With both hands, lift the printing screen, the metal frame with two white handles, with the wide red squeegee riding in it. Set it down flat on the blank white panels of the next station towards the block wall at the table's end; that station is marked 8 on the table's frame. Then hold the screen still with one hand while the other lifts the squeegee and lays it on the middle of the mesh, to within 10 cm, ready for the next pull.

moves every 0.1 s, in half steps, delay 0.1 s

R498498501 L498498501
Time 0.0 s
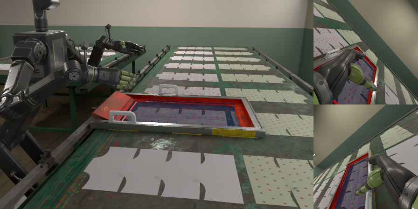C517 R464567564536528589592504461096t515488623i521606624m504606625r487607622l472604602e358592529 L466554694557520420420494441096t515512623i521394624m504394625r487393622l472396602e383598759

R498504501 L498504501
R498516501e500518500 L498516501e500518500
R499532502e500536500 L499532502e502536501
R499546502e499546502 L498546501e496546499
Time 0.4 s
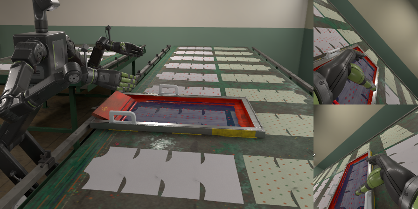C517 R464570564536528589592504461096t515488623i521606624m504606625r487607622l472604602e358594529 L466557694557520420420494441096t515512623i521394624m504394625r487393622l472396602e383599759

R498546499e497546503 L498548501e492546498
R498542499e498542501 L498544501e496544499
R498538501e500540500 L499538502e500542500
R499536502e500538500 L500536500e502538501
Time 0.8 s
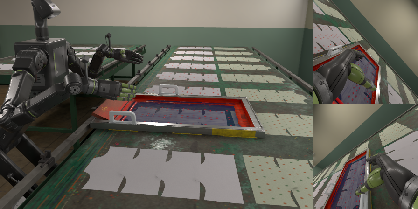C517 R464581564536528589592504461096t515488623i521606624m504606625r487607622l472604602e358604529 L466567694557520420420494441096t515512623i521394624m504394625r487393622l472396602e382609759

R499528502e503534497 L500530500e508534502
R500514500e503522495 L499514502e512522503
hold
hold
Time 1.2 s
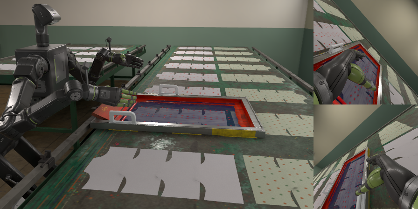C517 R464586564537528589592504461096t515488623i521606624m504606625r487607622l472604602e358611529 L466573694557520420420494441096t515512623i521394624m504394625r487393622l472396602e383617759

hold
hold
hold
Lt511493502i500495498m500498500
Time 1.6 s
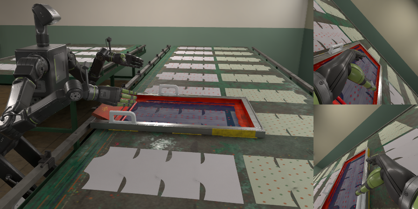C517 R464586564537528589592504461096t515488623i521606624m504606625r487607622l472604602e358611529 L466572694557520420420494441096t515512623i521394624m504394625r487393622l472396602e383616759

Lt543468499i502485493m500490498r500495498l499499499
Lt558437483i504470481m500476494r498486495l496494496
Lt542416463i505472479m500462483r496473485l492487490
Lt498417454i504478480m500467480r496471481l491485487
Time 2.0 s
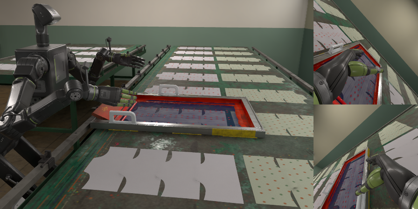C517 R464586564536528589592504461096t515488623i521606624m504606625r487607622l472604602e358611529 L466572694557520420420494441079t570466615i524371611m504374621r486382618l470393601e383616759

Lt482448469i502490489m501485489l493488488
Lt485478486i501496495m501493493r499491492l496493492
Lt492494496i500503503m500498498
Lt498499500i498525515m500513509r500506505l499500500
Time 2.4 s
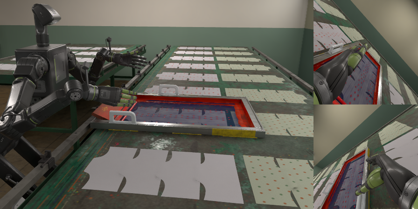C517 R464586564536528589592504461096t515488623i521606624m504606625r487607622l472604602e358611529 L466572694557520420420494441032t561400577i527358598m505349605r483357600l462381590e383616759

Lt502502502i497547513m500541516r502528514l501511506
Lt505505503i497549502m500551509r503549511l504532509
Lt503504502i498533492m500545495r503550498l506542502
Lt503503501m500526492r502531493l505532495
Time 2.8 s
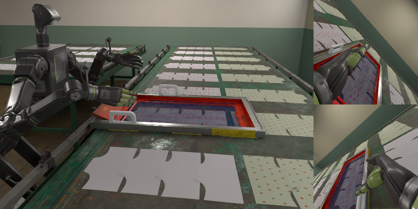C517 R464586564536528589592504461096t515488623i521606624m504606625r487607622l472604602e358611529 L466573694557520420420494441000t562402579i523410610m504397618r486399614l465406600e383616759

Li500506497
Lm500504498r500505498
Ll500503497
Rt511507502i500505498m500502500 Lm500501500
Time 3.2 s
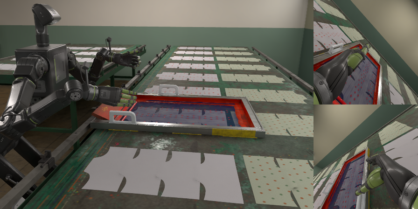C517 R464586564536528589592504461096t515488623i521606624m504606625r487607622l472604602e358611529 L466573694557520420420494441000t565404579i523420605m505415611r487420606l468429593e383616759

Rt543532499i502515493m500510498r499506498l499501499
Rt559563483i504530481m500524494r498514495l496506496
Rt543584463i505528479m500538483r497527485l492513490
Rt498584454i504522480m500533480r496529481l491515487
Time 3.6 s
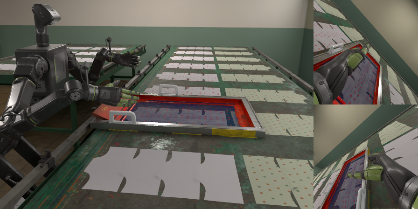C517 R464586564536528589592504461079t571534615i524629611m504626621r486618618l470607601e358611529 L466573694557520420420494441000t565404579i523420605m505416611r487421606l468431591e383616759

Rt481552469i502510489m501515489l493512488
Rt484521488i501504495m501507493l496507492
Rt491506498i499494505m500501499
Rt498501500i498475515m500486509r501493505l499500499
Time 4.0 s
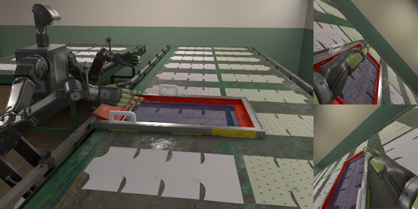C517 R464586564536528589592504461032t562600576i527642598m505651605r483643601l462619590e358611529 L466573694557520420420494441000t565404579i523420605m505416611r487421606l468431591e383616759

Rt501498502i497454512m500459516r502472514l501489506
Rt501497503i498454502m500449508r503450510l504469508
Rt504496501i499467492m500455495r503450497l506459501
Rt504497500m500474492r502469493l504468495
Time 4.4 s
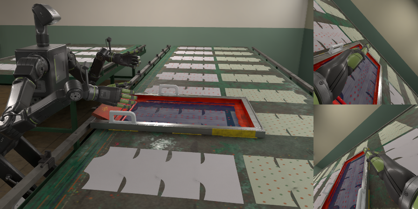C517 R464586564536528589592504461000t561599579i524591610m504602618r485600614l465594600e358611529 L466573694557520420420494441000t565404579i523420605m505416611r487421606l468431591e383616759

Rt503497501
Ri500498499r500496498l501494498
R499498502m500499499r500498498l501496497
R509494506495504503500 L510500509501500502500
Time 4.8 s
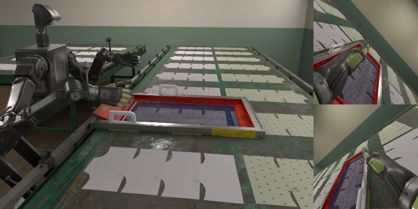C517 R464586564536528589592504461000t564596579i523581605m505585612r487579607l468570593e358611529 L466573694557520420420494441000t565404579i523420605m505416611r487421606l468431591e383616759

R519492513490510506500 L527504522505500505500
R533494523485514510500 L544510537508500510500
R544498530480520513500 L559516551511500513500
R544502535477524515500e559462487 L565522557511500513500
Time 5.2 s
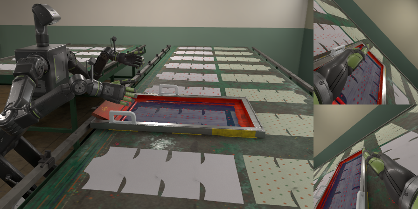C517 R470586567541538583588506453000t564595580i523580605m505584611r487578606l469568591e361605525 L474574700556527421420491441000t565404579i523420605m505416611r487421606l468431591e385613761

R541506540477524517500e573484505 L563524557511498513500
R534510544477524517500e582500520 L561526556510498515500
R526514549477524515500 L560528556512498516500
R516518556477522515500 L558532555513498514500
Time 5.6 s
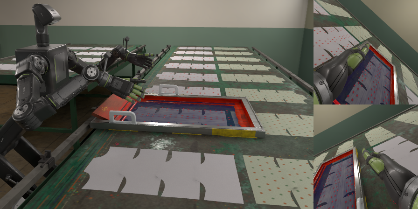C517 R479589576549557566577507437000t564595580i523580605m505584611r487578606l469568591e377600526 L488581713552539424422487439000t565404579i523420605m505416611r487421606l468431591e389606765

R509520560477522517500 L555534556511498513500
R496524561477522517500 L553536556511498513500
R483528562477522515500 L552536553513498514500
R469530562475522516500e570488548 L552540553513500514500
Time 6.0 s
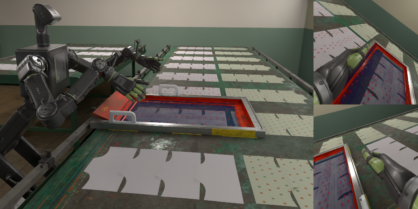C517 R480595588551572546565503424000t564595580i523580605m505584611r487578606l469568591e395602535 L501589726548551429424484437000t565404579i523420605m505416611r487421606l468431591e394602764

R459532559477522517500e566472541 L548540552511500513500
R459526545480518513500e552472531 L538534543509498511500
R463520529487514509500e537468518 L527524530506498508500
R467516524490510508500e534434499 L521518522507498506500
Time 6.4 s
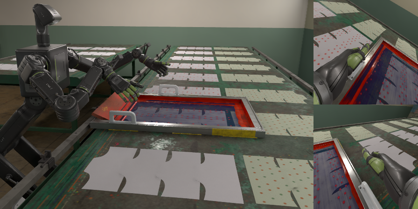C517 R473602599549583526552496415000t564595580i523580605m505584611r487578606l469568591e409598544 L511598737543560433425481436000t565404579i523420605m505416611r487421606l468431591e402599762

R470516521490508508500e536392489 L517518521507498506500
R466520518489510509500e538376498 L520520524505498505500
R455526519489512511500e539374517 L526526528507498506500
R452526518489512511500 L525526530507500506500
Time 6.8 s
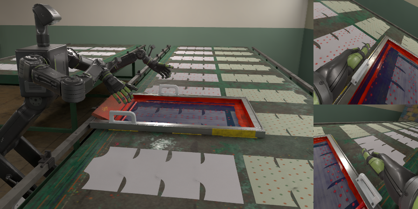C517 R465606604546587515546491411000t564595580i523580605m505584611r487578606l469568591e417578544 L515603743540565435427480435000t565404579i523420605m505416611r487421606l468431591e406597759

R460522510489510509500e527424538 L518522524505500505500
R472516505492506506500e518446532 L512514516503498503500
R485506500497504503500e508476515 L505504505504498501500
R494502500
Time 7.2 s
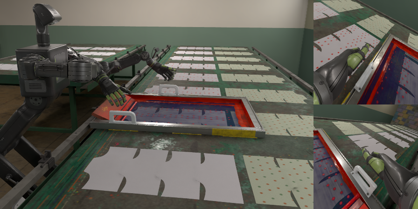C517 R458611605542590506540487409000t564595580i523580605m505584611r487578606l469568591e423560552 L520608749538568438428480434000t565404579i523420605m505416611r487421606l468431591e410595756

L497494497500500500500
hold
hold
hold
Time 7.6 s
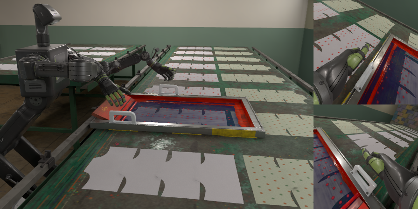C517 R457611606542591506540488409000t564595580i523580605m505584611r487578606l469568591e423560552 L519608748538569438428480434000t565404579i523420605m505416611r487421606l468431591e410595756

R497498497
L497494497
hold
R497496497
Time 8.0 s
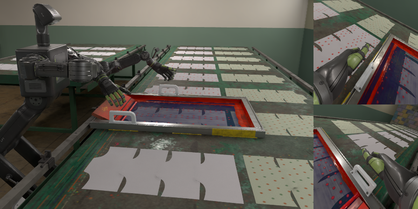C517 R457611605541591506540488409000t564595580i523580605m505584611r487578606l469568591e423560552 L519608748538569438428480434000t565404579i523420605m505416611r487421606l468431591e410595756

hold
R499498498
hold
R499504498e501504502 L499502498e502506499
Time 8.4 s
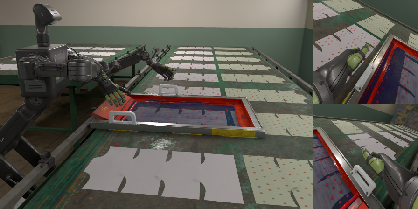C517 R457611605542591506540488409000t564595580i523580605m505584611r487578606l469568591e423560552 L519608748538569438428480434000t565404579i523420605m505416611r487421606l468431591e410595756

R498518499e501518502 L499514498e502520499
R496530499e501532502 L497528497e502532499
R497532497e500534500 L497530497e501534498
R499520498e500524500 L499520498e502524499
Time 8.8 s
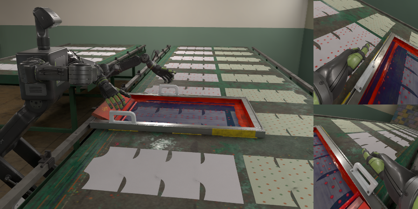C517 R457616605541591506540488409000t564595580i523580605m505584611r487578606l469568591e423564552 L519613748538569438428480434000t565404579i523420605m505416611r487421606l468431591e410599756

hold
L498496499
hold
hold
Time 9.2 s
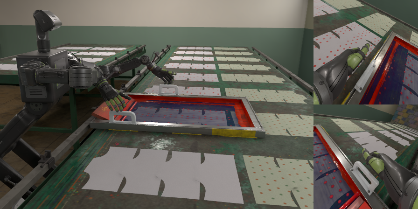C517 R457618605542591506540488409000t564595580i523580605m505584611r487578606l469568591e423566552 L519614748538568438428480434000t565404579i523420605m505416611r487421606l468431591e410602756

hold
R508510486e494492492 L497500487496500501500
R517520474e488482482 L498506477491498502500
R522528473e491482489 L504518476491498502500
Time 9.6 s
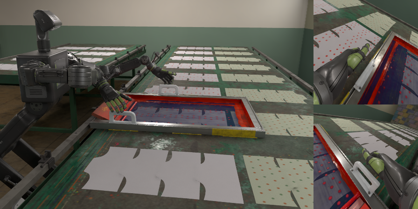C517 R459620603541591506540488409000t564595580i523580605m505584611r487578606l469568591e422566551 L519615747538567436428478434000t565404579i523420605m505416611r487421606l468431591e410603756

R519534482e498486499 L510530484494498500500
R514534493e507490514 L508536488
R510528503e510488517 L504530486498500499500
R505520514e514496525 L500520477
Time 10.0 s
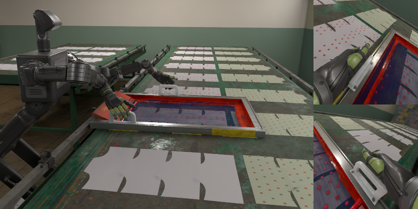C517 R463627601541591506540488409000t564595580i523580605m505584611r487578606l469568591e422563551 L521622743538565434429475434000t565404579i523420605m505416611r487421606l468431591e411605754

R501512521500498500500i499494496m500494495r500494495l500495496 L497510466i500506496m500507495r500506495l500505496
R500506523t500501500m500493495 L493502457t499500500i500506496r500507495
R502502521i500498500m500498500r500498500l500499500 L493502450t498499500i500506496m500506496
R501500519m500485492r501486492l502490493 L494502455t496498500i500507498m500504498r500504498l501503498
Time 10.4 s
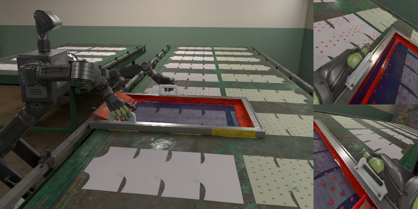C517 R464630604541591505539487409000t565596580i522582602m505578606r487573601l469564588e424563555 L521624740540565435430475433000t564404579i523414602m505422607r487427601l468436587e410608753

Ri502496502r501487492 L496502462m500505497r501504498l501503498
R501500511500496500500m500488491r501489491l501492492 Lt496498499i501514499m500505497r501505497l501503498
Rt500499500m500493493r500492489l500494491 Lm500506496r500505497l500503498
Rm500501501r500493489l500495491 Lt497499499i501516499m500506496r500505496l500503498
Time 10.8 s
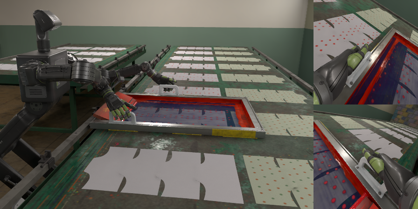C517 R463630605542591505538487409000t564596580i521587604m504564598r488559593l470554580e425563557 L521624738540565435431475432000t560402579i522409600m505428603r488433598l470439585e410609753

Ri502492498m501500500l500499499 L498502470t497499499m500505496r500505496l500503498
Ri501492495m501498498r500499499l500499499 Lt497499500
Rt498501500i501492495m500498497r500499499l500499499 Lt497499500m500503497r500502498
Rt496502499m500497497r500499498 Lm500503497r500502498l500501499
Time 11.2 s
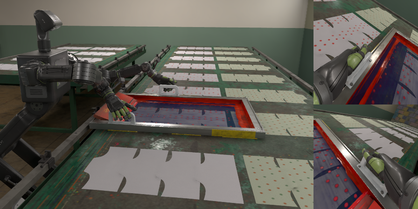C517 R464631605541591506539488409000t564595580i521584603m505562596r488554584l470551575e425564557 L521624737540565435431475432000t556401578i523413600m505434599r487438594l470442583e410609753

Rt495503499i502491496m500497496l501499498 Lr500502498
Rt494503499m500497496r500499497 Lm500503497r500502498l500501499
Rt495502499m500497496r500499497 L496500478r500502498
R501486511m500498497 Lr500502498l500501499
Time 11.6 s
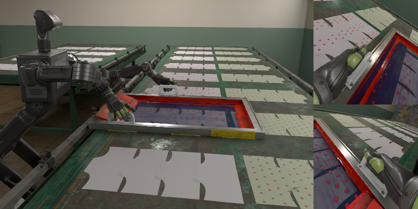C517 R464632605541591506539489408000t558599579i521582602m505559591r488552581l471550573e425564556 L521625737540565435430475433000t555400578i523413599m504436597r487441591l470443582e410609752

Rt498501500m500498497r500499498l500499499 Lm501503497r500502498
Rt498501500m500498497r500499498 L496498478r500502498
Rm500498497r500499498 Lm500503497r500502498l500501499
R503482511m500498497r500499498l500499499 L497494481501504498500r500502498
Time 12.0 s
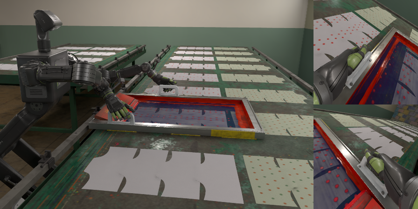C517 R463632605541591507538489408000t555600578i521580601m505556588r488551579l471549572e425564556 L521625736539565434430474433000t554400578i523416599m505438596r487444588l470444581e410609752

R503478511496496493500m500498497r500499498e506482516 L497490481500504494500i500510499m500503497r500502498
R504474509495496488500m500498497e507474521 L496484482499504489500r500502498l500501499
R504470509493494488500r500499498l500499499e506472522 L496478482499504489500r501502498
R506464510493494486500m500498497r500499498e505474518 L496468482499504487500m500503497r501502498
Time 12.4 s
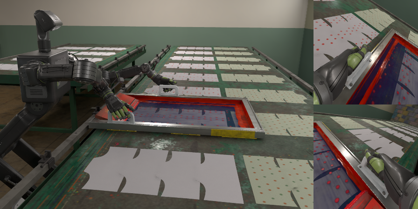C517 R464631605545589506538487408000t554600578i520580601m505554585r488550578l471548572e425562557 L522625736541563434429476433000t554400578i523416599m505439595r487446586l470445580e409610753

R506460510494496484500r500499498e505478518 L496462482500504484500r500502498l500501499
R506454510495496482500m500499497r500499498l500500499 L497454481500502484500r500502498
R506446510495496482500i503495497m500499497r500499498 L497446481500502485500m500503497r500501498
R506438510495496480500i504494496m500499497r500499498e499456518 L496438482500504485500r500501498l501501499
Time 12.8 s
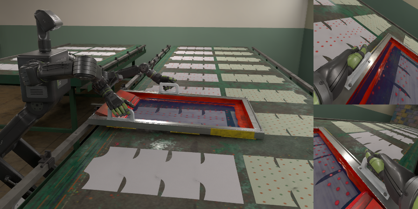C517 R464626605548588505537485408000t554600578i519578603m505553585r488549577l471547570e425558558 L522621736546559433428481433000t554400578i522415600m505440594r488448584l470446579e407611754

R506434510494496478500l500500499e498444522 L496434482501504488500m500502497r500501498
R506436510m500499497r500499498 L496434482m500502497r500501498l500501499
R504442509 L496438482r500501498l500501499
R504452509495494482500r500499497l500500499 L497450481r500501498
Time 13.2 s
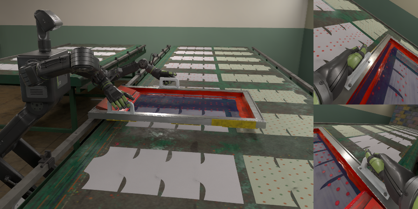C517 R465616605550587504537484408000t554600578i519578603m505552584r488548576l471547569e423549558 L522610736548556433427483434000t554400578i522415600m506442593r488450581l470448577e408608755

Rm500499497 L497464481m499502497r500501498l500501499
Lr500501498
R504478509l500500499 Lm500502497r500501498l500501499
R504478509i504494496m500499496 L495478482r500501498l500501499
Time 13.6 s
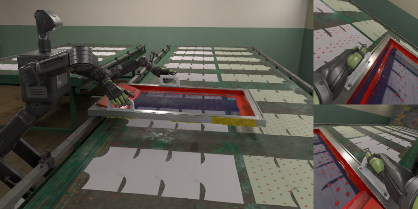C517 R465615605550587505537484408000t554600578i519578603m505552584r488548576l471548569e422548558 L522609736548556433427483434000t554400578i522415600m505443592r488451578l471448576e409607755

Lm500502497r500501498
Rl500500499 Lr500501498l500501499
Rm500499496 Lm500502497r500501498
Lr500501498l500501499
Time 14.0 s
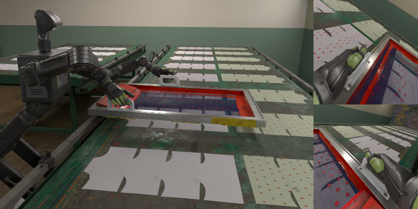C517 R465614605549587504537484408000t554600578i519577603m505551584r488548576l471547568e422548558 L522609736548556433427483434000t554400578i522415600m504443591r488452576l471450575e409607755

Rl500500499 Lr500501498l500501499
Lm500502497r500501498
Lr500501498l500501499
Lr500501498
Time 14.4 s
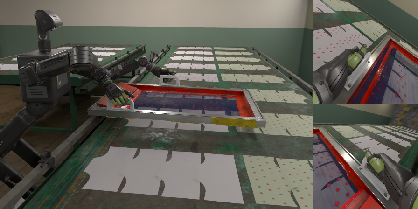C517 R465614605549587504537484408000t554600578i519577603m505551584r488548576l471547567e422548558 L522609736548556433427483434000t554400578i522415600m505444591r488453573l471451574e409608755

Lm500502497r500500498l500501499
Lm500502497r500500498
Lr500500498l500501499
Lm500502497r500500498
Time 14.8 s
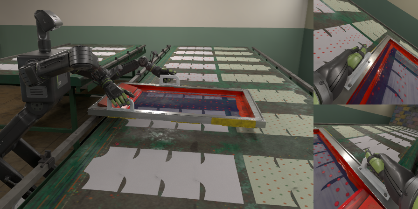C517 R465614605549587504537484408000t554600578i519577603m505551584r488548575l471547567e422548558 L522609736548556433427483434000t554400578i523415600m505446589r488454571l471452573e409608755

Lr500500498l500501499
L495478482503504495500m500502497r500500498
Rm500499496 Lr500500498l500501499
Lm500502497r500500498
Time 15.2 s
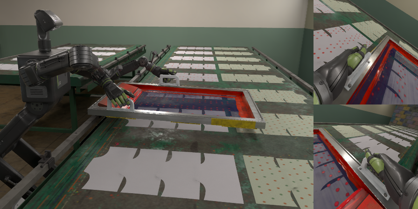C517 R465614605549587505537484408000t554600578i519577603m505551584r488548575l471547567e422548558 L522609736549556433427484434000t554400578i523415600m505446589r488454569l471453572e408608755

Lr500500498l500501499
Rr500499497 Lm500502497r500500498
Lr500500498l500501499
Lm500502497
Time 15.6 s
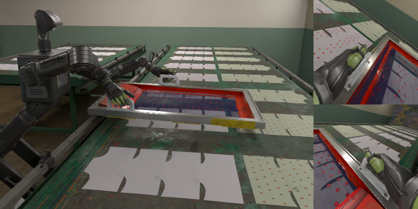C517 R465614605549587505537484408000t554600578i519577603m505551584r488547575l471547567e422548558 L522609736549556433427484434000t554400578i523416599m505447588r488454569l471454571e408608755

Lr500500498l500500499
Rl500500499 L495480480m500502497l500500499
Lr500500498
Ri504494496 Lm500502497l500500499
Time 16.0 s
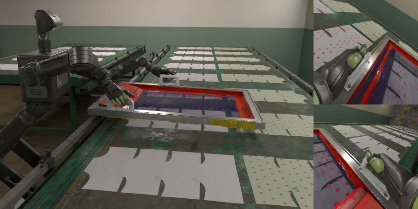C517 R465615605548587505537484408000t554600578i519577603m505551584r488547575l471547567e422548558 L522609736549556433427484433000t554400578i523416599m505448588r488454568l471454570e408608755

Lr500500498
Ll500500499
Lr500500498
Rm500499496 Lr500500498l500500499
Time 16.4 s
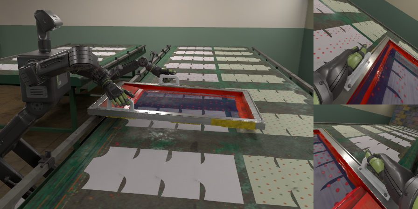C517 R465615605548587505537484408000t554600578i519576603m505551584r488547575l471547567e422548558 L522609736549556433427484434000t554400578i523416599m505448588r488454566l471454569e408608755

Lr500500498
Lr500500498l500500499
Lr500500498
Lr500500498l500500499
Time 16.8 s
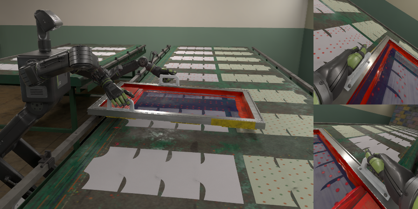C517 R465614605549587504537484408000t554600578i519576603m505551583r488547575l471547567e422548558 L522609736549556433427484434000t554400578i522416599m505448588r488454564l471454568e408608755

Lr500500498
Lr500500498l500500499
Lr500500498
R505476505 L494476476r500500498l500500499
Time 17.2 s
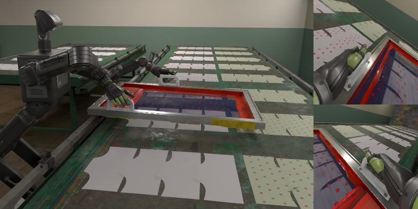C517 R465614605549587504537484408000t554600578i519576603m505551583r488547575l471547567e422548558 L522609736549556433427484434000t554400578i522416599m505448588r488454561l471454567e408608755

R504474499494494478500 L494474469502504494500
R503472488494494476500 L492472454502504492500r500500498l500500499
R502472476494494476500 L490472437502504492500
R501472459494494476500 L488472420502504492500r500500498l500500499
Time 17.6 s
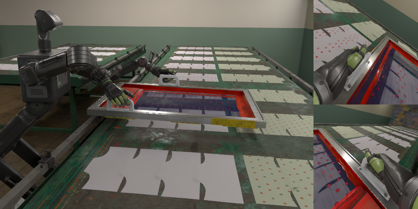C517 R464614601550587504536483408000t554600578i519576603m505551583r488547575l471547567e421547556 L522608733550555433427485433000t554400578i522416599m505448588r488454559l471454566e408609754

R501472444494494476500 L487472403502504492500
R500472430494494476500 L487474389l500500499
R498470417 L484474375m500502497r500500498
R496470408 L482476369l500500499e531510455
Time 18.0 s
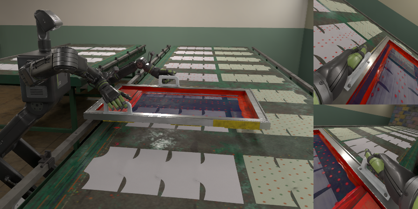C517 R463613585552585505536483408000t554600578i519576603m505551583r488547575l471547567e411547542 L521606717551554433427486433000t554400578i523415599m505448588r488454559l471454565e410612750

R496472408e413530425 L480476368
R497472410e404560424 L479474370m500502497l500500499
R497472410e399580435 L481476371r500500498
R497472406489494478500 L479476370l500500499
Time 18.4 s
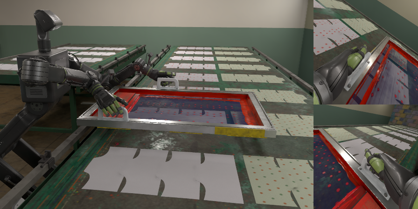C517 R461612563552585506536485408000t554600578i519576603m505551583r488547575l471547567e389555524 L519606694551554433427487433000t554400578i523415599m505448587r488454558l471454563e415615741

R496472408 L477476370m500502497
R495470410 L477478371l500500499
R494470409 L476478373r500499498
R494472409 L476478373e532492422
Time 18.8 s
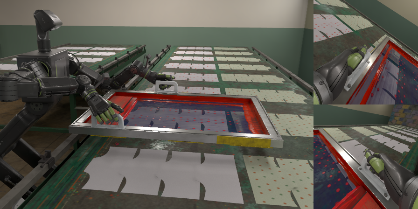C517 R459612539552585506537485408000t554600578i519576603m505551583r488547575l471547567e365569515 L517606670551554433427487433000t554400578i523415599m505448587r488454557l471454562e420617727

R493472411489494478500 L476478373l500500499e533482426
R495472412 L476480375e533470432
R495470412 L476478375e528468427
R495472412 L474480375l500500499e522474413
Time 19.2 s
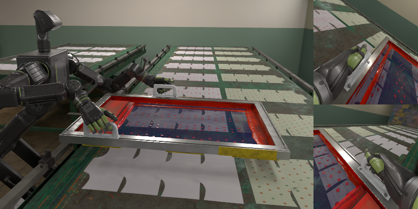C517 R456612513551585506537485408000t554600578i519576603m505551583r488547575l471547567e346579515 L514606645552554433427487433000t554400578i523416599m505448587r488454557l471454561e426615711

R493472411 L471480376e515478407
R492472413 L471480376e514470409
R492470413489492478500 L470480374l499500499e522450419
R494472414 L469480376m500502497e526432428
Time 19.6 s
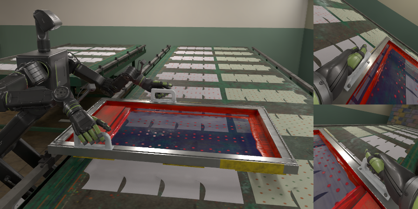C517 R453613493551586506537485408000t554600578i519577603m505551583r488547575l471547567e342581516 L512607625552554434427487433000t554400578i523416599m505448587r488454557l471454561e428612698

R497472418 L470480380e522424427
R499470427 L470480390r500499498l500500499e514426425
R501468436 L469482398e504432422
R501472449 L471486409e498440425
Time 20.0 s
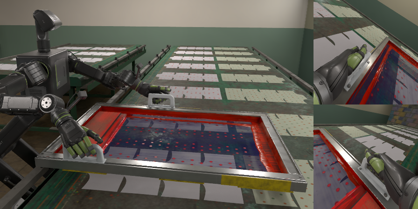C517 R450615472551586507537485408000t554600578i519577603m505551583r488547575l471547567e342580516 L509607604552554434428487432000t554400578i522416599m505448587r488454557l470454559e432600686

R505480458 L472492420m500502497l500500499e492448429
R508490469 L475500433e489456435
R510496480490492477500 L476508442e485466442
R513502491 L478514452l500500499e483478448
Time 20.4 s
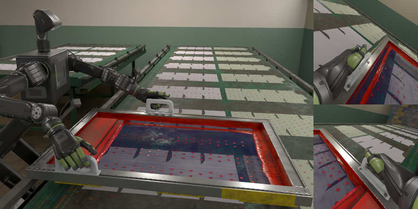C517 R448619459552585507537485408000t554600578i519577603m505551583r488547575l471547567e345579515 L508612591553553434428487432000t554400578i522416599m505449587r488454557l471454558e431590675

R514504502 L477516463502506501500e483488454
R514504510489492478500 L479516471
R514504516490492483500 L479518478503506503500l500500499
R516504519492492485500 L479518480502506507500m500502497
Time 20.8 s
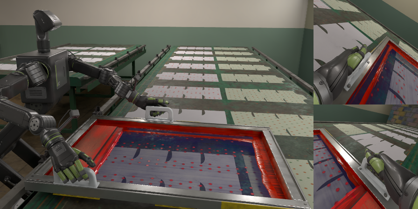C517 R448627457551586506537484408000t554600578i519577603m505551583r488547575l471547567e347578515 L507619589552554434428487432000t554400578i523416599m505449587r488454557l471454557e430590672

R516502519491492487500 L479514480502506509500
R514504518492494492500 L479510478503506511500i500510499l500500499
R514502516493492494500m500499497 L479506478505506514500r500500497
R512500518494492498500m500499497 L481500478503504511500m500502497r500500497
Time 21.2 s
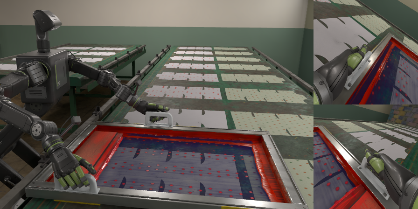C517 R448632457549587506538485409000t554600578i520577601m505550582r488547575l471547567e349577515 L506626588548558434428482433000t554400578i523421598m505450584r487453557l471454556e429593671

R510506515496494501500m500499497 L484498481504502509500i500503498m500501497r500500497l500500499e487478463
R507506514498494499500m500499497 L481492485504500507500i500503498m500501497e493474471
R501504511m500499497r500499498 L478488488i500503498m500501497l500500499e495480482
R496504507m500499497l500500499 L477488492i500503498m500501497e497488487
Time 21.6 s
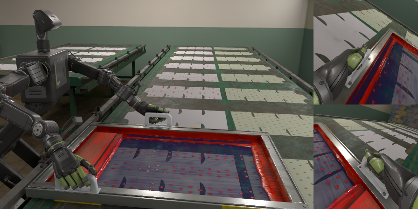C517 R447632457546589506540486409000t554600578i521576600m505549579r488547574l471547567e351576515 L505629589543561433428478434000t554400578i523427596m505452581r487454557l471453556e429591670

R494504507i502494498m500499497r500499497e494498500 L477488494i500503498m500501497
R494504509m500499497e496496499 L481488495i500503498m500501497
R495502509m500499497 Li500503498m500501497
R497502510i501495498m500499497 L489486493i500503498m500501497r500499497
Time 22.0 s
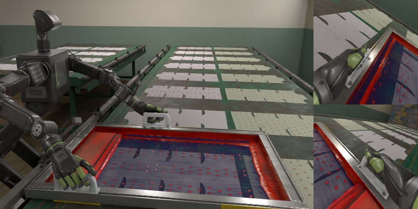C517 R447632457546589505540485410000t554600578i522574599m505548577r488546573l471547566e350576515 L503629589543561433428478434000t554400578i523430594m505453579r487454556l471453555e430591671

Rm500499497 Lm500501497
Rm500499497l500500499 Li500503498m500501497
Rm500499497 Lm500501497
Ri501496498 Li500503498m500501497l500500499
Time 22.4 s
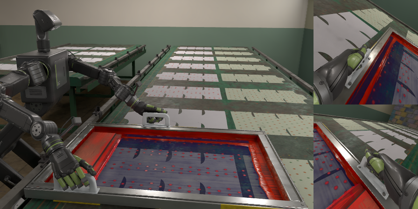C517 R446632457546589505540485409000t554600578i522574598m505546576r488545573l471547566e350576515 L503629589543561433428478434000t554400578i523433592m505453578r487454555l471453555e430592671

R499502510m500499497 Lm500501497r500499497
Rr500500498
R499500510t502499500i501498501m500503508r500502507l500501505 L492486492
Rt507497501i501503505m499517524r500514523l499507515 Lr501499498
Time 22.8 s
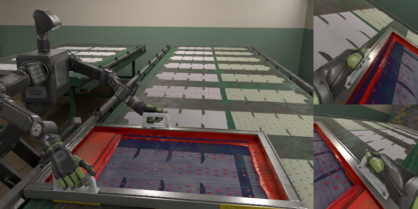C517 R446632457546589505540485409000t554600578i522573598m505546575r488545573l471547566e350576515 L503629589543561433429478434000t554400578i523434592m505454576r487455554l471453555e430592671

R499498510t509496502i501506506m499536534r499526529l498517521 L491488494
Rt507497501i501506505r499530522 L491490494
R502498509t504498501i502506503l499510507
R501496504i502505502m500508502r499509503l499507504 L493492494r500500498
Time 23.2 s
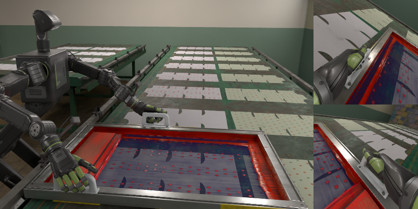C517 R446632457546588506541485410000t563596580i522578604m504579610r487574604l469562588e349576515 L503629589543561433428478434000t554400578i523434591m505454576r487455554l471453555e429592671

R502492494i502505502l499505503
R498482483i502504502 L493492494
R492460477i502503501 Lt503501500
R485440479 Lt505502501i500501499
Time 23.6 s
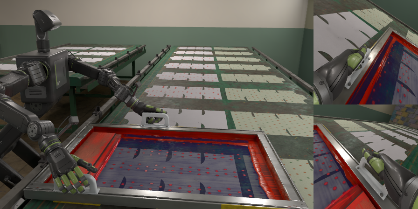C517 R446628453547588506541484410000t565596580i524583607m504584611r487578606l468568591e350576515 L503629588543561434429478433000t555400578i523435591m505455576r487456553l471454555e429592671

R478426490i501499499 Lt508503502
R475424500i499498499
R480438505i499498499 Lt503502501
R486456505i499498499 Lt503502501
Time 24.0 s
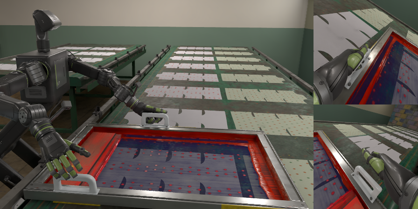C517 R442615452548588506541484410000t565596580i524582606m504584611r487578606l468568591e346576515 L503629588543561434429478433000t562402579i523435591m505455576r487456553l471454555e429592670

R493474504
hold
hold
hold
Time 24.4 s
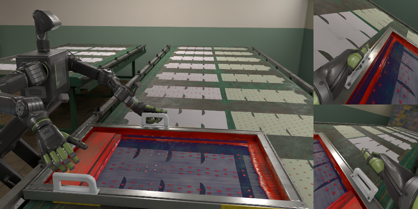C517 R441611452548588506541484410000t565596580i523580605m504584611r487578606l468568591e344577515 L503629588543561434429478433000t564403579i523435591m505455576r487456553l471454555e429592670

hold
R497496503
R498496508
hold
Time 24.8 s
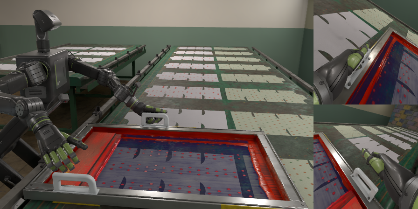C517 R441611452548588506541484410000t565596580i523580605m504584611r487578606l468568591e344577515 L503629588543561434429478433000t564403579i523435591m505455576r487456553l471454555e429592670

hold
hold
Rt501499500i500500501
Rt510484511i499504510m500502503r500501501
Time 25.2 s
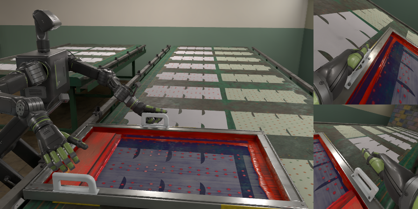C517 R441611453548588506541484410000t565596580i523580605m504584611r487578606l468568591e344577515 L503629588543561434429478433000t564403579i523435591m505455576r487456553l471454555e429592670

R497494503t509453530i499514518m500507507r500506507l501504505
Rt484425541i498522516m500512510r501516513l502515512
Rt443412530m500518510r501521513l503528512
Rt449443515i499506502m500511506r501517507l503530503
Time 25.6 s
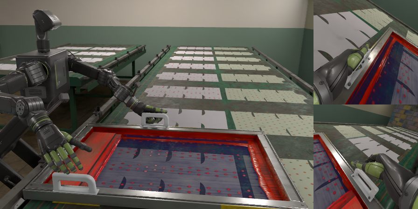C517 R441611453548588506541484410048t564535618i522601624m504595620r487591617l469580602e344577515 L503629588543561434429478433000t564403580i523435591m505455576r487456553l471454555e429592670

Rt465469500i500502500m500506503l503516499
Rt488488497m500503501r500505500
Rt494493498l501501499
Rt497500499i500499500m500498500r500500501l500501500
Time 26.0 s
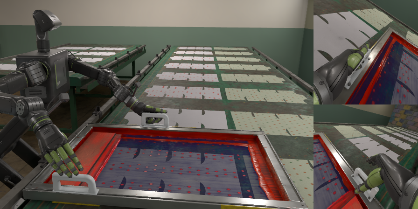C517 R441611453548588506541484410096t517490624i521605624m504605625r488605621l472603603e344577515 L503629588543561434429478433000t564404580i523435591m505455576r487456553l471454555e429592670

R505496512499496502500t498515501i500488501m500488500r500487500l500492504
R514496525500490508500t499514501i500485501m500488500r500488500l500490505
R526496540502484515500t500511501i500488500m500488500r500489499
R537496556502478521500t500506500i500489500m500488500r500488500l500490503
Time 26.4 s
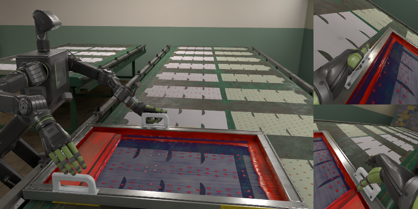C517 R443611456544590509546486412077t515501625i521592626m504594625r488594622l472594607e345576515 L503629588543561433429478434000t564404580i523435591m505455576r487456553l471454555e429592670

R542496565503474526500t500501498i500488500m500488500r500488500l500488501
R539498569503474526500t500502498i500489500m500488500r500488500l500489500
R535498570503474526500t500509500i500495500m500495500r500495500
R531500570503472526500t500512500i500498500m500496500r500496500
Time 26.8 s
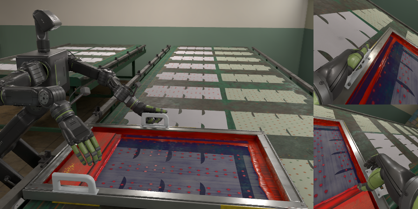C517 R452612470523596517563498423058t515506624i521578625m504579625r488580621l473579609e354573514 L503629588543561433429478433000t564404580i523435591m505455576r487456553l471454555e429592670

R527502569503472526500t500505500i500496500
R524504571503474526500t501513498i500491499m500494499r500499500
R520506570504474524500t500504500i500498500m500499500
R516510571503474526500t500500501i500504500e549480509
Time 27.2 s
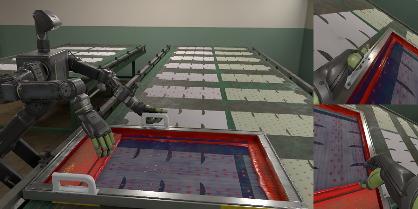C517 R457613485500598522577514437039t515520624i521572625m504575625r488577621l472579609e365570515 L503629587543561433429478433000t564404580i523435591m505455576r487456553l471454555e429592670

R512514570503474526500t500496500e547482511
R510514571504472524500t500498500e549484511
R506518570505472526500 Lt499500500
R504518569503474526500
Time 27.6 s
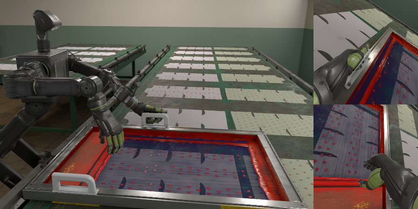C517 R459617500476595522583532455045t515517624i521577625m504576625r488578621l472579609e374566517 L503629587543561434429478433000t564404580i523435591m505455576r487456553l471454555e429592670

R500522568503474526500
R497520565503474526500 Lt498499500
R495518557504476522500 Lt497499500
R493514548504480518500
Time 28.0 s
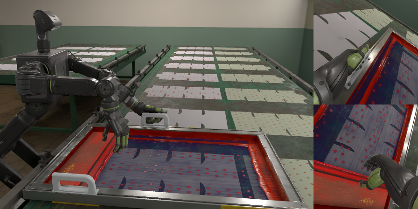C517 R459622514454587517582549473045t515517624i521577625m504576625r488578621l472579609e384565520 L503629587543561433429478433000t563403579i523435591m505455576r487456553l471454555e429592670

R492512537502484515500
R493506527501488511500 Lt498499500
R495502517500494506500
hold
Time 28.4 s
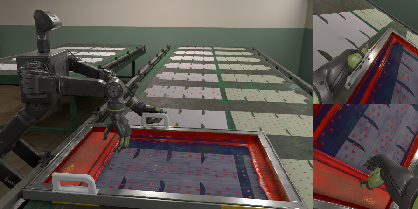C517 R458625521443581513580558483045t515517624i521577625m504576625r488578621l472579609e389565522 L503629587544561434429478433000t560402579i523435591m505455576r487456553l471454555e429592670

hold
Lt498500500
hold
Lt497499499
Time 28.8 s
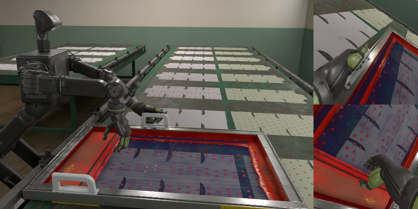C517 R457625521443581513579559483045t515517624i521577625m504576625r488578621l472579609e390565523 L503629587543561434429478433000t559402579i523435591m505455576r487456553l471454555e429592670

R496496501 Lt497499499
hold
Lt498499500
hold
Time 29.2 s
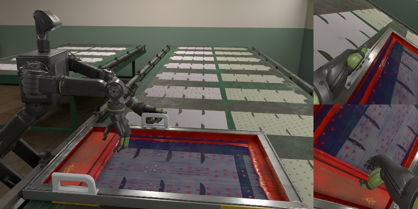C517 R457625521443581513579559483045t515517624i521577625m504576625r488578621l472579609e390565523 L503629587543561434429478433000t555400578i523435591m505455576r487456553l471454555e429592670

hold
R492516500
R486536496500498500500
R486540498
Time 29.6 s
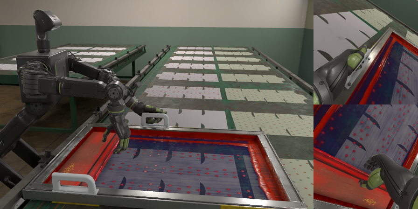C517 R457628521443581512579559483045t515517624i521577625m504576625r488578621l472579609e389565522 L503629587543561433429478433000t555400578i523435591m505455576r487456553l471454555e429592670

R487534503
R486528505
R482522504
R478510504
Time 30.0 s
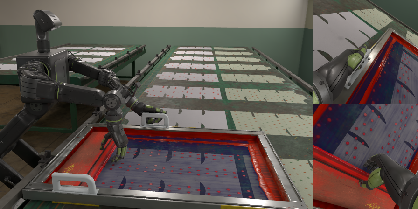C517 R454636521443581512579559484044t515517624i521576625m504576625r488578621l472579609e388568521 L503629587543561433429478433000t555400578i523435591m505455576r487456553l471454555e429592670

R472506505m500502500
R468506504
R468506504i500503501m499503501
R468504504i500504501
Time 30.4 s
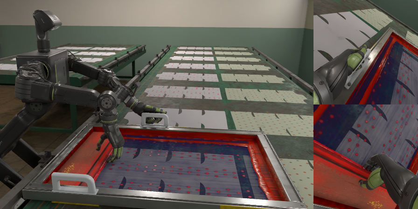C517 R450636522444582512580557483043t515517624i521574625m504575624r488578621l472579609e383569519 L502629588544561433429478433000t555400578i523435591m505455576r487456553l471454555e429592670

R470504504m499503501
R475506501i500504501
Rm500502501 Li500501499
R487508501
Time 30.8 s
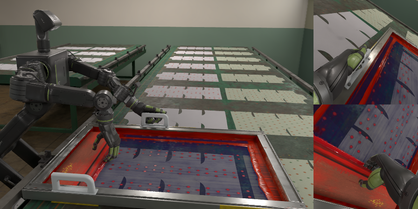C517 R447636522444582512581557484045t515517624i521576625m504577625r488578621l472579609e379569518 L502629588544561434429478433000t555400578i523435591m505455576r487456553l471454555e429592670

R487508501i500504500
hold
R485508500
R483508502
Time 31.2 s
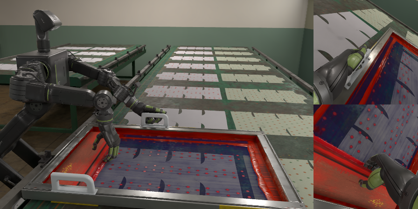C517 R447636522444582512581557484045t515517624i521576625m504577625r488578621l472579609e379569518 L502629588544561434429478433000t555400578i523436591m505455576r487456553l471454555e429592670

R481508501i500504501m500501502
R481508501
hold
Rr500499500
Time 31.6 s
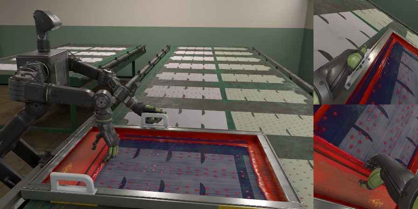C517 R446635522445583512581556484046t515517624i521577626m504578626r488578622l472579609e378569518 L502629588544561434429478433000t555400578i523436591m505455576r487456553l471454555e429592670

Li500501499
hold
R487498501501502511500m500500501r500499500
R490480499502502515500i500504500m500499501
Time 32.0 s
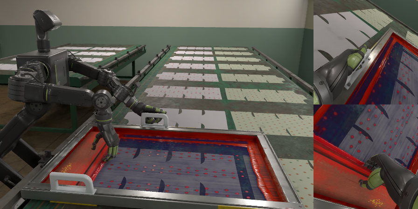C517 R446635522444582512581557484046t515517624i521577626m504578626r488578622l472579609e378569518 L502629587544561434429478433000t555400578i523436591m505455576r487456553l471454555e429592670

R494470500503500519500r500498500
R498464501504500522500i500499499m500494499e545484516
R497460503504502524500i499497499m500492498r500496500e542480520 Li500501499m500500498
R493454504504500522500t500501500i500499500m500494498r500498500l500499500 Lr500499498
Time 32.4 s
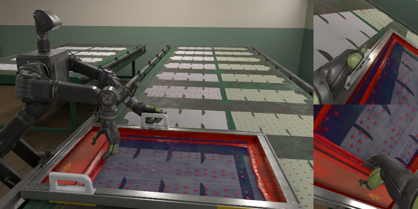C517 R446629522434574514572568485050t515517624i521580625m504583627r487579622l472579609e384567520 L502629587544561434429478433000t555400578i523436591m505455576r487456553l471454555e429592670

R484448506502500515500t500503500i500499500m500495498r500499500l500497500
R476442506t501510499i500496500m500493498r500498500
R464440505498500493500t501517497i500491499m500490498 Li500501499
R451442505496498478500t502522494i500488498m500489497r500497499
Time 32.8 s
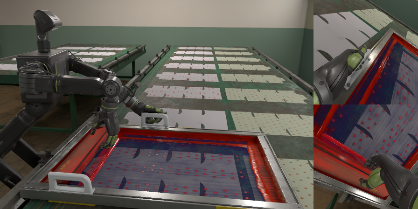C517 R443617522431571514569571486038t516527623i521578625m504582626r487578622l472576609e383564520 L503629587544561434429478433000t555400578i523437590m505456575r487456553l471454555e429592670

R440446507494496467500t501509497i500493499m500492498r500497499
R434454507493494465500t499486503i500500501m499500500r500498500
R430462506493492465500i500502502m500497501r500498501
R426468507492492467500t499488503m500500501l500499500
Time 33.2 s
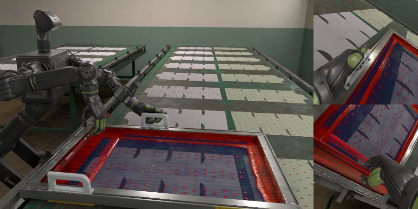C517 R433608523450586509585551486033t516528623i521574625m504578625r487575621l472576609e366567515 L503629587544561434429478433000t555400578i523437590m505456575r487456553l471454555e429592670

R419478507494494467500t500502500m500498499r500497500l500497500 Lm500500498
R414488510494496467500t500499500i499499500m500494499r500499500l500499500
R421500510496500470500m500493499e398572526
R431508508497500474500r500501500l500502500e416570533
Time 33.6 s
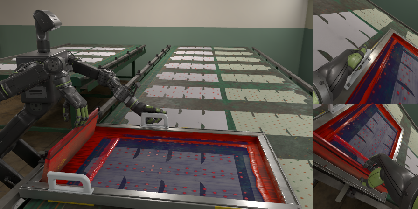C517 R419603525475597503596525488035t515523624i521571625m504575625r487573622l472574609e342580516 L503629587544561434429478433000t555400578i523437591m505456576r487456553l471454555e429592670

R453498504498500485500
R479482502502502492500t500499500i499506501m500501500
R508480502506500491500
R529488502507500483500i500501500
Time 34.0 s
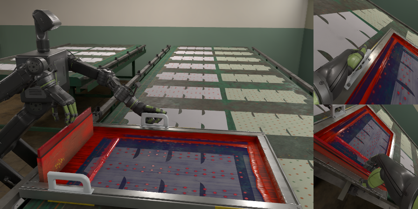C517 R412602525488599504598513488037t515521624i520573625m504572625r487574622l472576609e330590521 L503629587544561434429478433000t555400578i523437591m505456576r487456553l471454555e429592670

R529512500506500477500
R513534497504502476500e471540523
R501548498502502484500
R496554501500500492500t500502500i500498500m500498500r500497500l500497500
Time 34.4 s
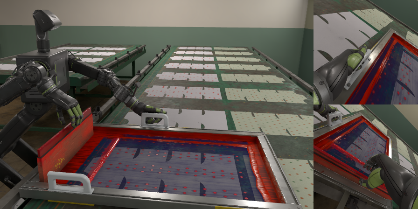C517 R418607525503600508599498487038t515520624i521574625m504573625r487574622l472576609e327594523 L503629587544561434429478433000t555400578i523437591m505456576r487456552l471454555e429592670

R493552504t500505500m500499500r500496500l500496500
R489542503t500501500i500499500r500498500l500498500e464476511
R491526504t500506499i500497500m500498500r500499500l500498500e468460504
Rt499500500i500499500m500499500
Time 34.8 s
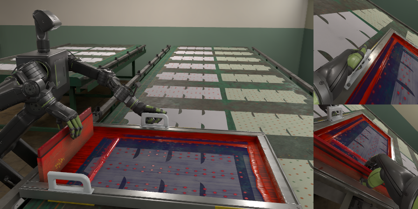C517 R417618525504600508599497488033t515523624i521572625m504572625r487571622l472573609e320596527 L503629587544561434429478433000t555400578i523437591m505456575r487456552l471454555e429592670

Rt500505499i500497500m500499500r500499500
R498496501t500499500i501499500r500498500l501498500
Rt500503500i501495500m500496500r500495500l501495500
Rt500502501r500495500l500495500
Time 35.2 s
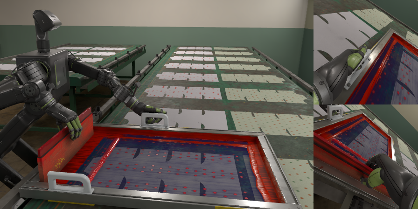C517 R417618525505600508599496488028t515526624i521568625m504569625r487568622l473570609e318593527 L503629588544561434429478433000t555400578i523437591m505456575r487456552l471454555e429592670

Ri500495500m500496500r500495500l500495500
Rt500503500i500495500m500496500r500495500l500495500
Rt500505500i500495500m500496500r500495500l500495500
Ri500495500m500495500r500495500l500495500
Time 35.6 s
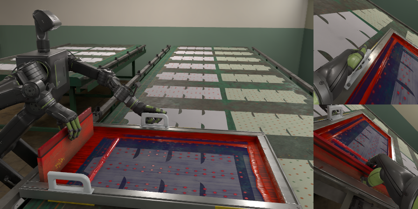C517 R417618525505600508599496488019t515529624i521563625m504565625r487562622l472564609e318593527 L503629587544561433429478433000t555400578i523437591m505456575r487456552l471454555e429592670

Rt500499500i500495500m500495500r500494500l500495500
Ri500495500m500495500r500494500l500495500
Ri499500500m500495500r500500499l500495500
Rm500495500l500495500
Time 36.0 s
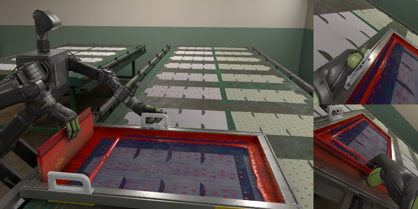C517 R417618525505600508599496488015t515528625i521558626m504558625r487557622l472557609e318593527 L503629587543561434429478433000t555400578i523437591m505456575r487456552l471454555e429592670

Rm500495500
Rt501513497i500493498m500498499r500499500l501499500
Rt502526491i500486495m500497497l501499500
Rt504536485i499482492m500493495r501497499l501498499
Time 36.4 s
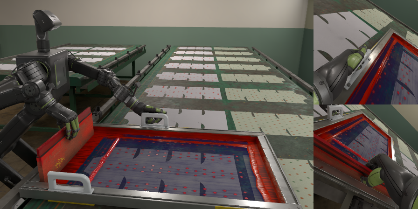C517 R417618525505600508599496488012t515530624i521557625m504556626r487558621l472555610e318593527 L503629587544561434429478433000t555400578i523437591m505456575r487456552l471454555e429592670

Rt503533485m501491495r501496499
Rt503533486i499482493
Rm501490496r500497499
Ri500482492r500497499
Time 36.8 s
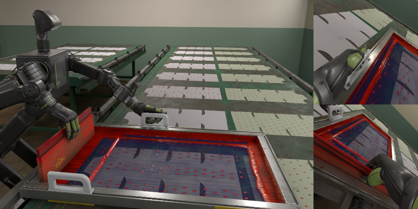C517 R417618525505600508599496488010t515531624i520556625m505557625r488557621l472555609e318593527 L503629587543561433429478433000t555400578i523437591m505456575r487456552l471454555e429592670

hold
R498496501
R499486502
R506472502499500496500
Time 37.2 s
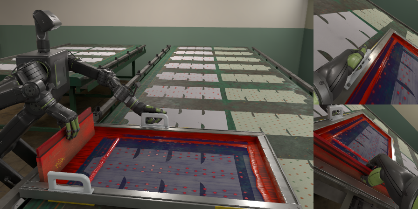C517 R417618525505600509599496488010t515531624i519556625m505556625r488556621l472555609e318593527 L503629587544561434429478433000t555400578i523437591m505456575r487456552l471454555e429592670

R515454500497500487500
R521448499496502482500
R518454501498502485500
R514466502499500487500
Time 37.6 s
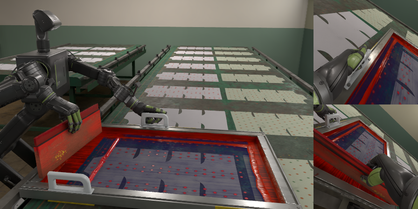C517 R421610524514599507598487488010t516532624i519557625m504556625r488555621l473553609e319593526 L503629587543561433429478433000t555400578i523437590m505456575r487456552l471454555e429592670

R506482502498500491500i501480491m500491495
hold
hold
Rt499534485i491485493m500493496
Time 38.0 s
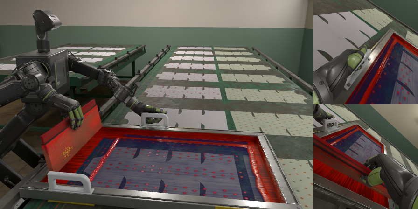C517 R423608524518598506598483488010t517529625i529553624m504555624r488556621l473555609e320593526 L503629587543561434429478433000t555400578i523437590m505456575r487456552l471454555e429592670

hold
Rl502498499
R510492501501500496500t503533485i499481492m501492496e511506497
R532492498500500492500t503531486i501479491l499500500e522502489
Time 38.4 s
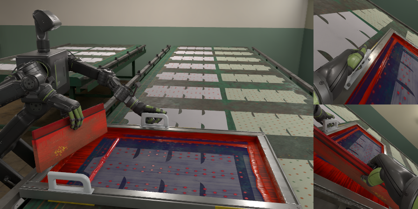C517 R423608524518598506598482488010t515532624i518558626m503556624r488554621l474553608e320593526 L503629587544561434429478433000t555400578i523437590m505456575r487456552l471454555e429592670

R559496497497500487500e536490481
R582500497496500482500e546482475
R594504497498500479500e550478474
R596508499496500476500t501531486i503478490e556474476
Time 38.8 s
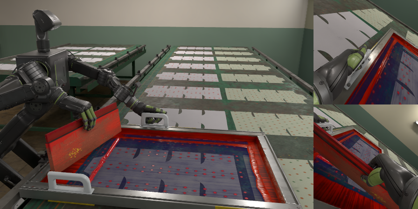C517 R441609523530595506595470488010t516533624i516558626m503556625r488554621l472553608e330590521 L503629587543561434429478433000t555400578i523437590m505456575r487456552l471454555e429592670

R596508499496500476500
R596508499496500476500
R596508497496500476500i497480491l501499500e572442478
R595508493496502476500e581440483
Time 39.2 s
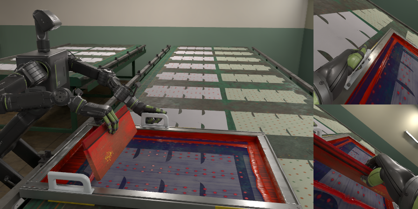C517 R461612522544590504590457489010t516531624i523556625m504556625r488556621l472555609e340584517 L503629587544561434429478433000t555400578i523437590m505456575r487456552l471454555e429592670

R584506496498500479500
R565500497498500483500
R555498496498502485500i503479491m501492497
R549498497497500487500
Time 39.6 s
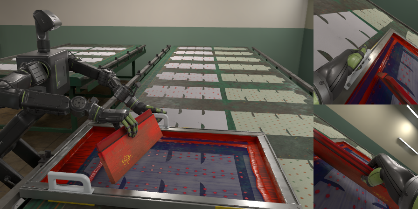C517 R481614519556583502582444489010t514532624i517557625m504556625r488555621l473553609e359573514 L503629587544561434429478433000t555400578i523437590m505456575r487456552l471454555e429592670

R535496501498498491500
R520494501500500494500e522516502 Le496494491
R513494499500502494500e514526502 Le496494493
R513496497e515526504
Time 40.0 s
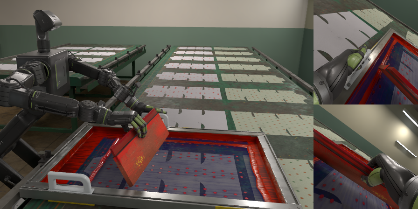C517 R487615520559580502580441490010t514532624i518557625m504556625r488555621l473553609e364573515 L503629587543561434429478433000t555400578i523437590m505456575r487456552l471454555e429592670

R518490496500500494500e517522505
R517492498500500494500e517518505
R515490500e519518505
R514492502499500496500
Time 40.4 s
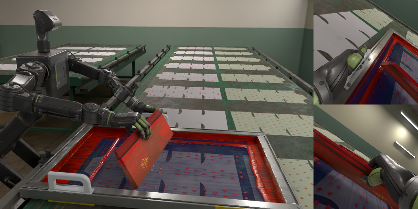C517 R491616519562579502578439490010t514532624i518557625m504556625r488555621l473553609e367577515 L503629587543561434429478433000t555400578i523437590m505456575r487456552l471454555e429592670

R515492500l499499500
R515492500498500493500
R515494500
R530500498500502494500r499500500
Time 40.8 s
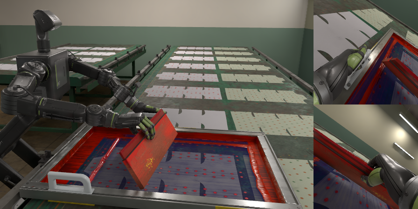C517 R495616518564577501577436491010t514532624i518557625m504556625r488555621l472553609e370580516 L503629587543561434429478433000t555400578i523437590m505456575r487456552l471454555e429592670

R555498496498500491500
R559510497498500491500
R549510497
R525518499499500496500
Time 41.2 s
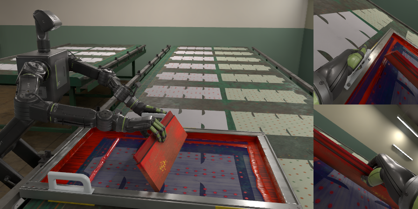C517 R507619517568574501573433491010t514532624i518557625m504556625r487555621l472553609e380587520 L503629587543561434429478433000t555400578i523437590m505456575r487456552l471454555e429592670

R506514500
R496512501r501497499
hold
hold
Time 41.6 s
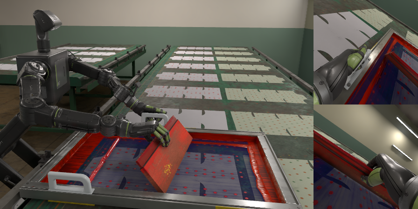C517 R509622516569572501572431491010t514531624i518557625m504556625r487554621l472553609e383592522 L503629587544561434429478433000t555400578i523437590m505456575r487456552l471454555e429592670

hold
R497502503t501521493i502485494m500495498r500499500
R495504503501500502500t500505499i501497499m500499500
R493504504t500499500i499502500m500502500r500502500l500502500
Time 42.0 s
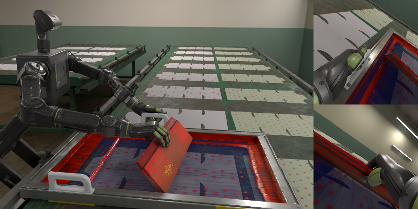C517 R509623516569573501572432491011t514530624i519556625m504555625r487554621l472552609e383592522 L503629587543561434429478433000t555400578i523437590m505456575r487456552l471454555e429592670

R491502504499500502500t500498499i498504500m500504500r500504500l500504500
R486504505499500502500t500496499i499509500m500508500r500510500l500508500
R482508504499500504500t501486499i500517500m500515500r500516501l500524500
R478514504501500504500t501485499i502518500m500518500r500519501l500522501
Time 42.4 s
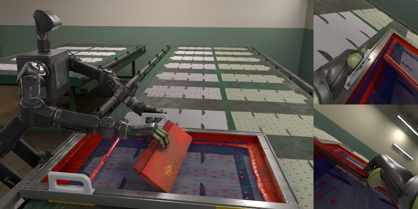C517 R507625516567574501574433491026t514522624i517563625m504562625r487561621l472559609e383592522 L503629587543561434429478433000t555400578i523437590m505456575r487456552l471454555e429592670

R476518506501500504500t501489499i503512500
R474522505500500506500t500494499r500507500l501506499
R471520507500500506500t500499500r500503500e482508497
R471518507500500506500t500502500e482510497
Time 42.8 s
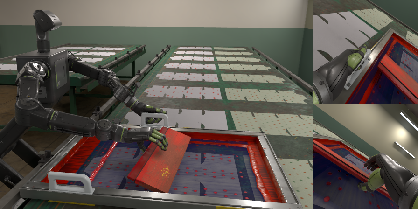C517 R502630517564577501576436491056t515507623i520578625m504578625r487578622l473579609e379593521 L503629587543561434429478433000t555400578i523437590m505456575r487456552l471454555e429592670

R473516507500500506500t500504500l500501500e486502496
R473508507500500506500t500505500e487494494
R471504509500500506500t500506501e483494493
R471502507500500506500t499505501e485494494 Lt502501500i500498503m500496509r501502511l500503507
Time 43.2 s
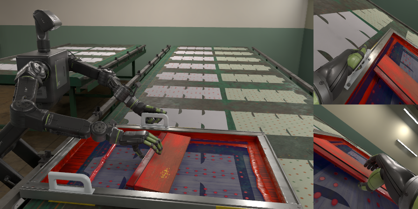C517 R497634518561580501579440490053t516510623i520578625m504578625r487579622l473581609e375594520 L503629587544561434429478433000t555400578i523437590m505456575r487456552l471454555e429592670

R471500507500500506500t499496501i501507500m500508500r500508500l500507500e485492494 Lt506503501i500493507m500482525r501493536l500494526
R465496507t499484500i501516500m500517500r500516500l500513499e475496493 Lt509504502i500485513m500469531r500468551l498479534
R461490506t500486500i500514500e465496493 L497494497i500485509m500466523r496464541l498480524
R462474504501500502500t500487499e466478489 Li500489505r497466521
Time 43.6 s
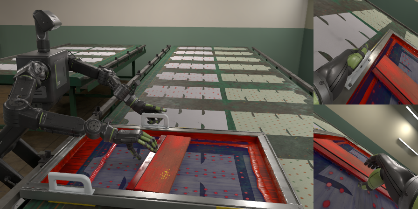C517 R490633519558581501581442490069t515506625i521590626m504590625r487591622l473591608e370593518 L502627588543561434428479434000t562403580i522426603m505432605r487446594l470443586e429591670

R469456506501500504500t500491499l500503499e471456486 L502508501i501491502m500489503r500482507l499493503
R478438506500500506500t500498500e479440486 L505510505r500484505
R481430507502500509500t500502500e482438489 L506508508i502497501r500482505
R484428504502500509500 L506508516i502500500r499483505
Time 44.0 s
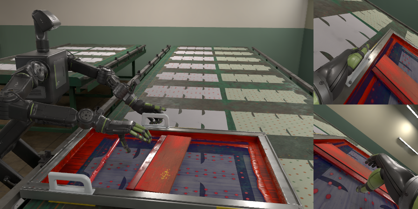C517 R484623519555583502583445489083t515496624i521594625m504595625r487595622l473596607e363585516 L502626587543562435429479433000t564404580i522416606m505416611r488424603l469432591e429590669

R487432503502500509500t500502500 L504504522r498488505
R490438506500498508500 L501494534i500503499r499505501
R490446506500498506500 L499484543i499504499r500510499
R493458504501500504500 L495466540r500510498
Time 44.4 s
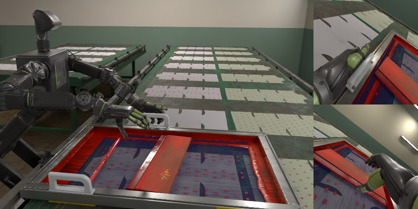C517 R481610520550587503586451490081t515499624i521594625m504595625r487595622l473596607e361577515 L503626593543562435429479433000t564404580i524417606m505416611r487415607l469432591e431591674

R497468503501500502500 L490448528
R498478501501500502500 L486438515e512470518
R498486501 L481434507e512454509
L475434508e511448513
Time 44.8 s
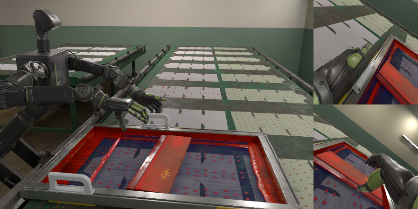C517 R481604520547588503588453489080t515499624i521594625m504595625r487595622l473596607e361576515 L501615597543562434429478433000t564404580i523420605m505416611r487422606l469432591e434587682

L471440515e510458515
L472456517e507474521
L476472518
L485486510
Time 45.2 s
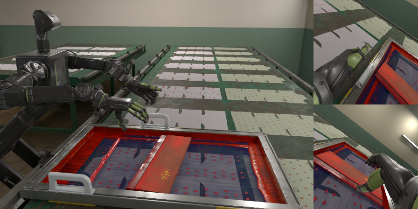C517 R481604520547588503588453489080t515499624i521594625m504595625r487595622l473596607e361576515 L495604600543562434429478433000t564404580i523420605m505416611r487422606l469432591e437579686

L495496505
L498498501
hold
R497496503
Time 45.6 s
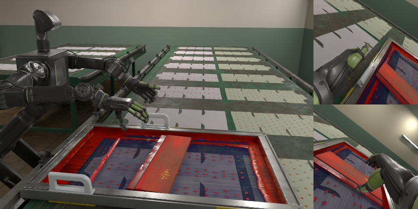C517 R481604520547588503588453489080t515499624i521594625m504595625r487595622l473596607e361576515 L494603601543562434429478433000t564404580i523420605m505416611r487422606l469432591e437578688

hold
L497498503
L498498506
hold
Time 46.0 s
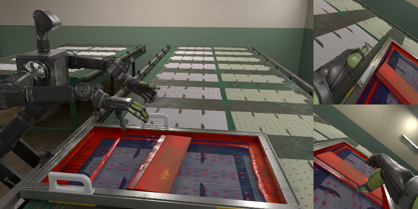C517 R481603520547588503588453489080t515499624i521594625m504595625r487595622l473596607e361576515 L494603601543562434429478433000t564404580i523420605m505416611r487422606l469432591e437578688

hold
L498498501
hold
hold
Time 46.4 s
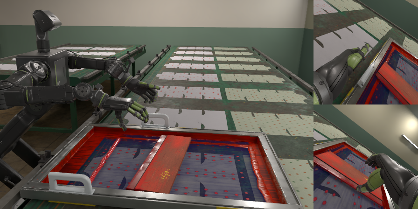C517 R481604520547588503588453489080t515499624i521594625m504595625r487595622l473596607e361576515 L494604601543562434429478433000t564404580i523420605m505416611r487422606l469432591e437578688

hold
hold
hold
hold
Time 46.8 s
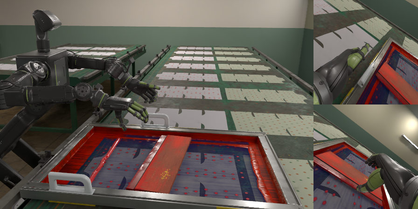C517 R481603520547588503588453489080t515499624i521594625m504595625r487595622l473596607e361576515 L494604601543562434429478433000t564404580i523420605m505416611r487422606l469432591e437578688

hold
hold
hold
hold
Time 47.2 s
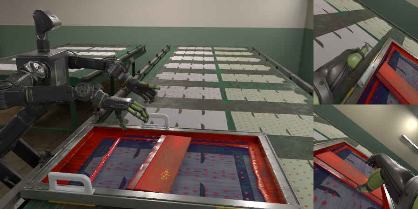C517 R481603520547588503588453489080t515499624i521594625m504595625r487595622l473596607e361576515 L494604601543562434429478433000t564404580i523420605m505416611r487422606l469432591e437578688

hold
hold
hold
hold
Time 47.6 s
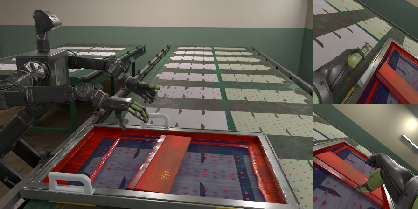C517 R481603520547588503588453489080t515499624i521594625m504595625r487595622l473596607e361576515 L494604601543562434429478433000t564404580i523420605m505416611r487422606l469432591e437578688

done
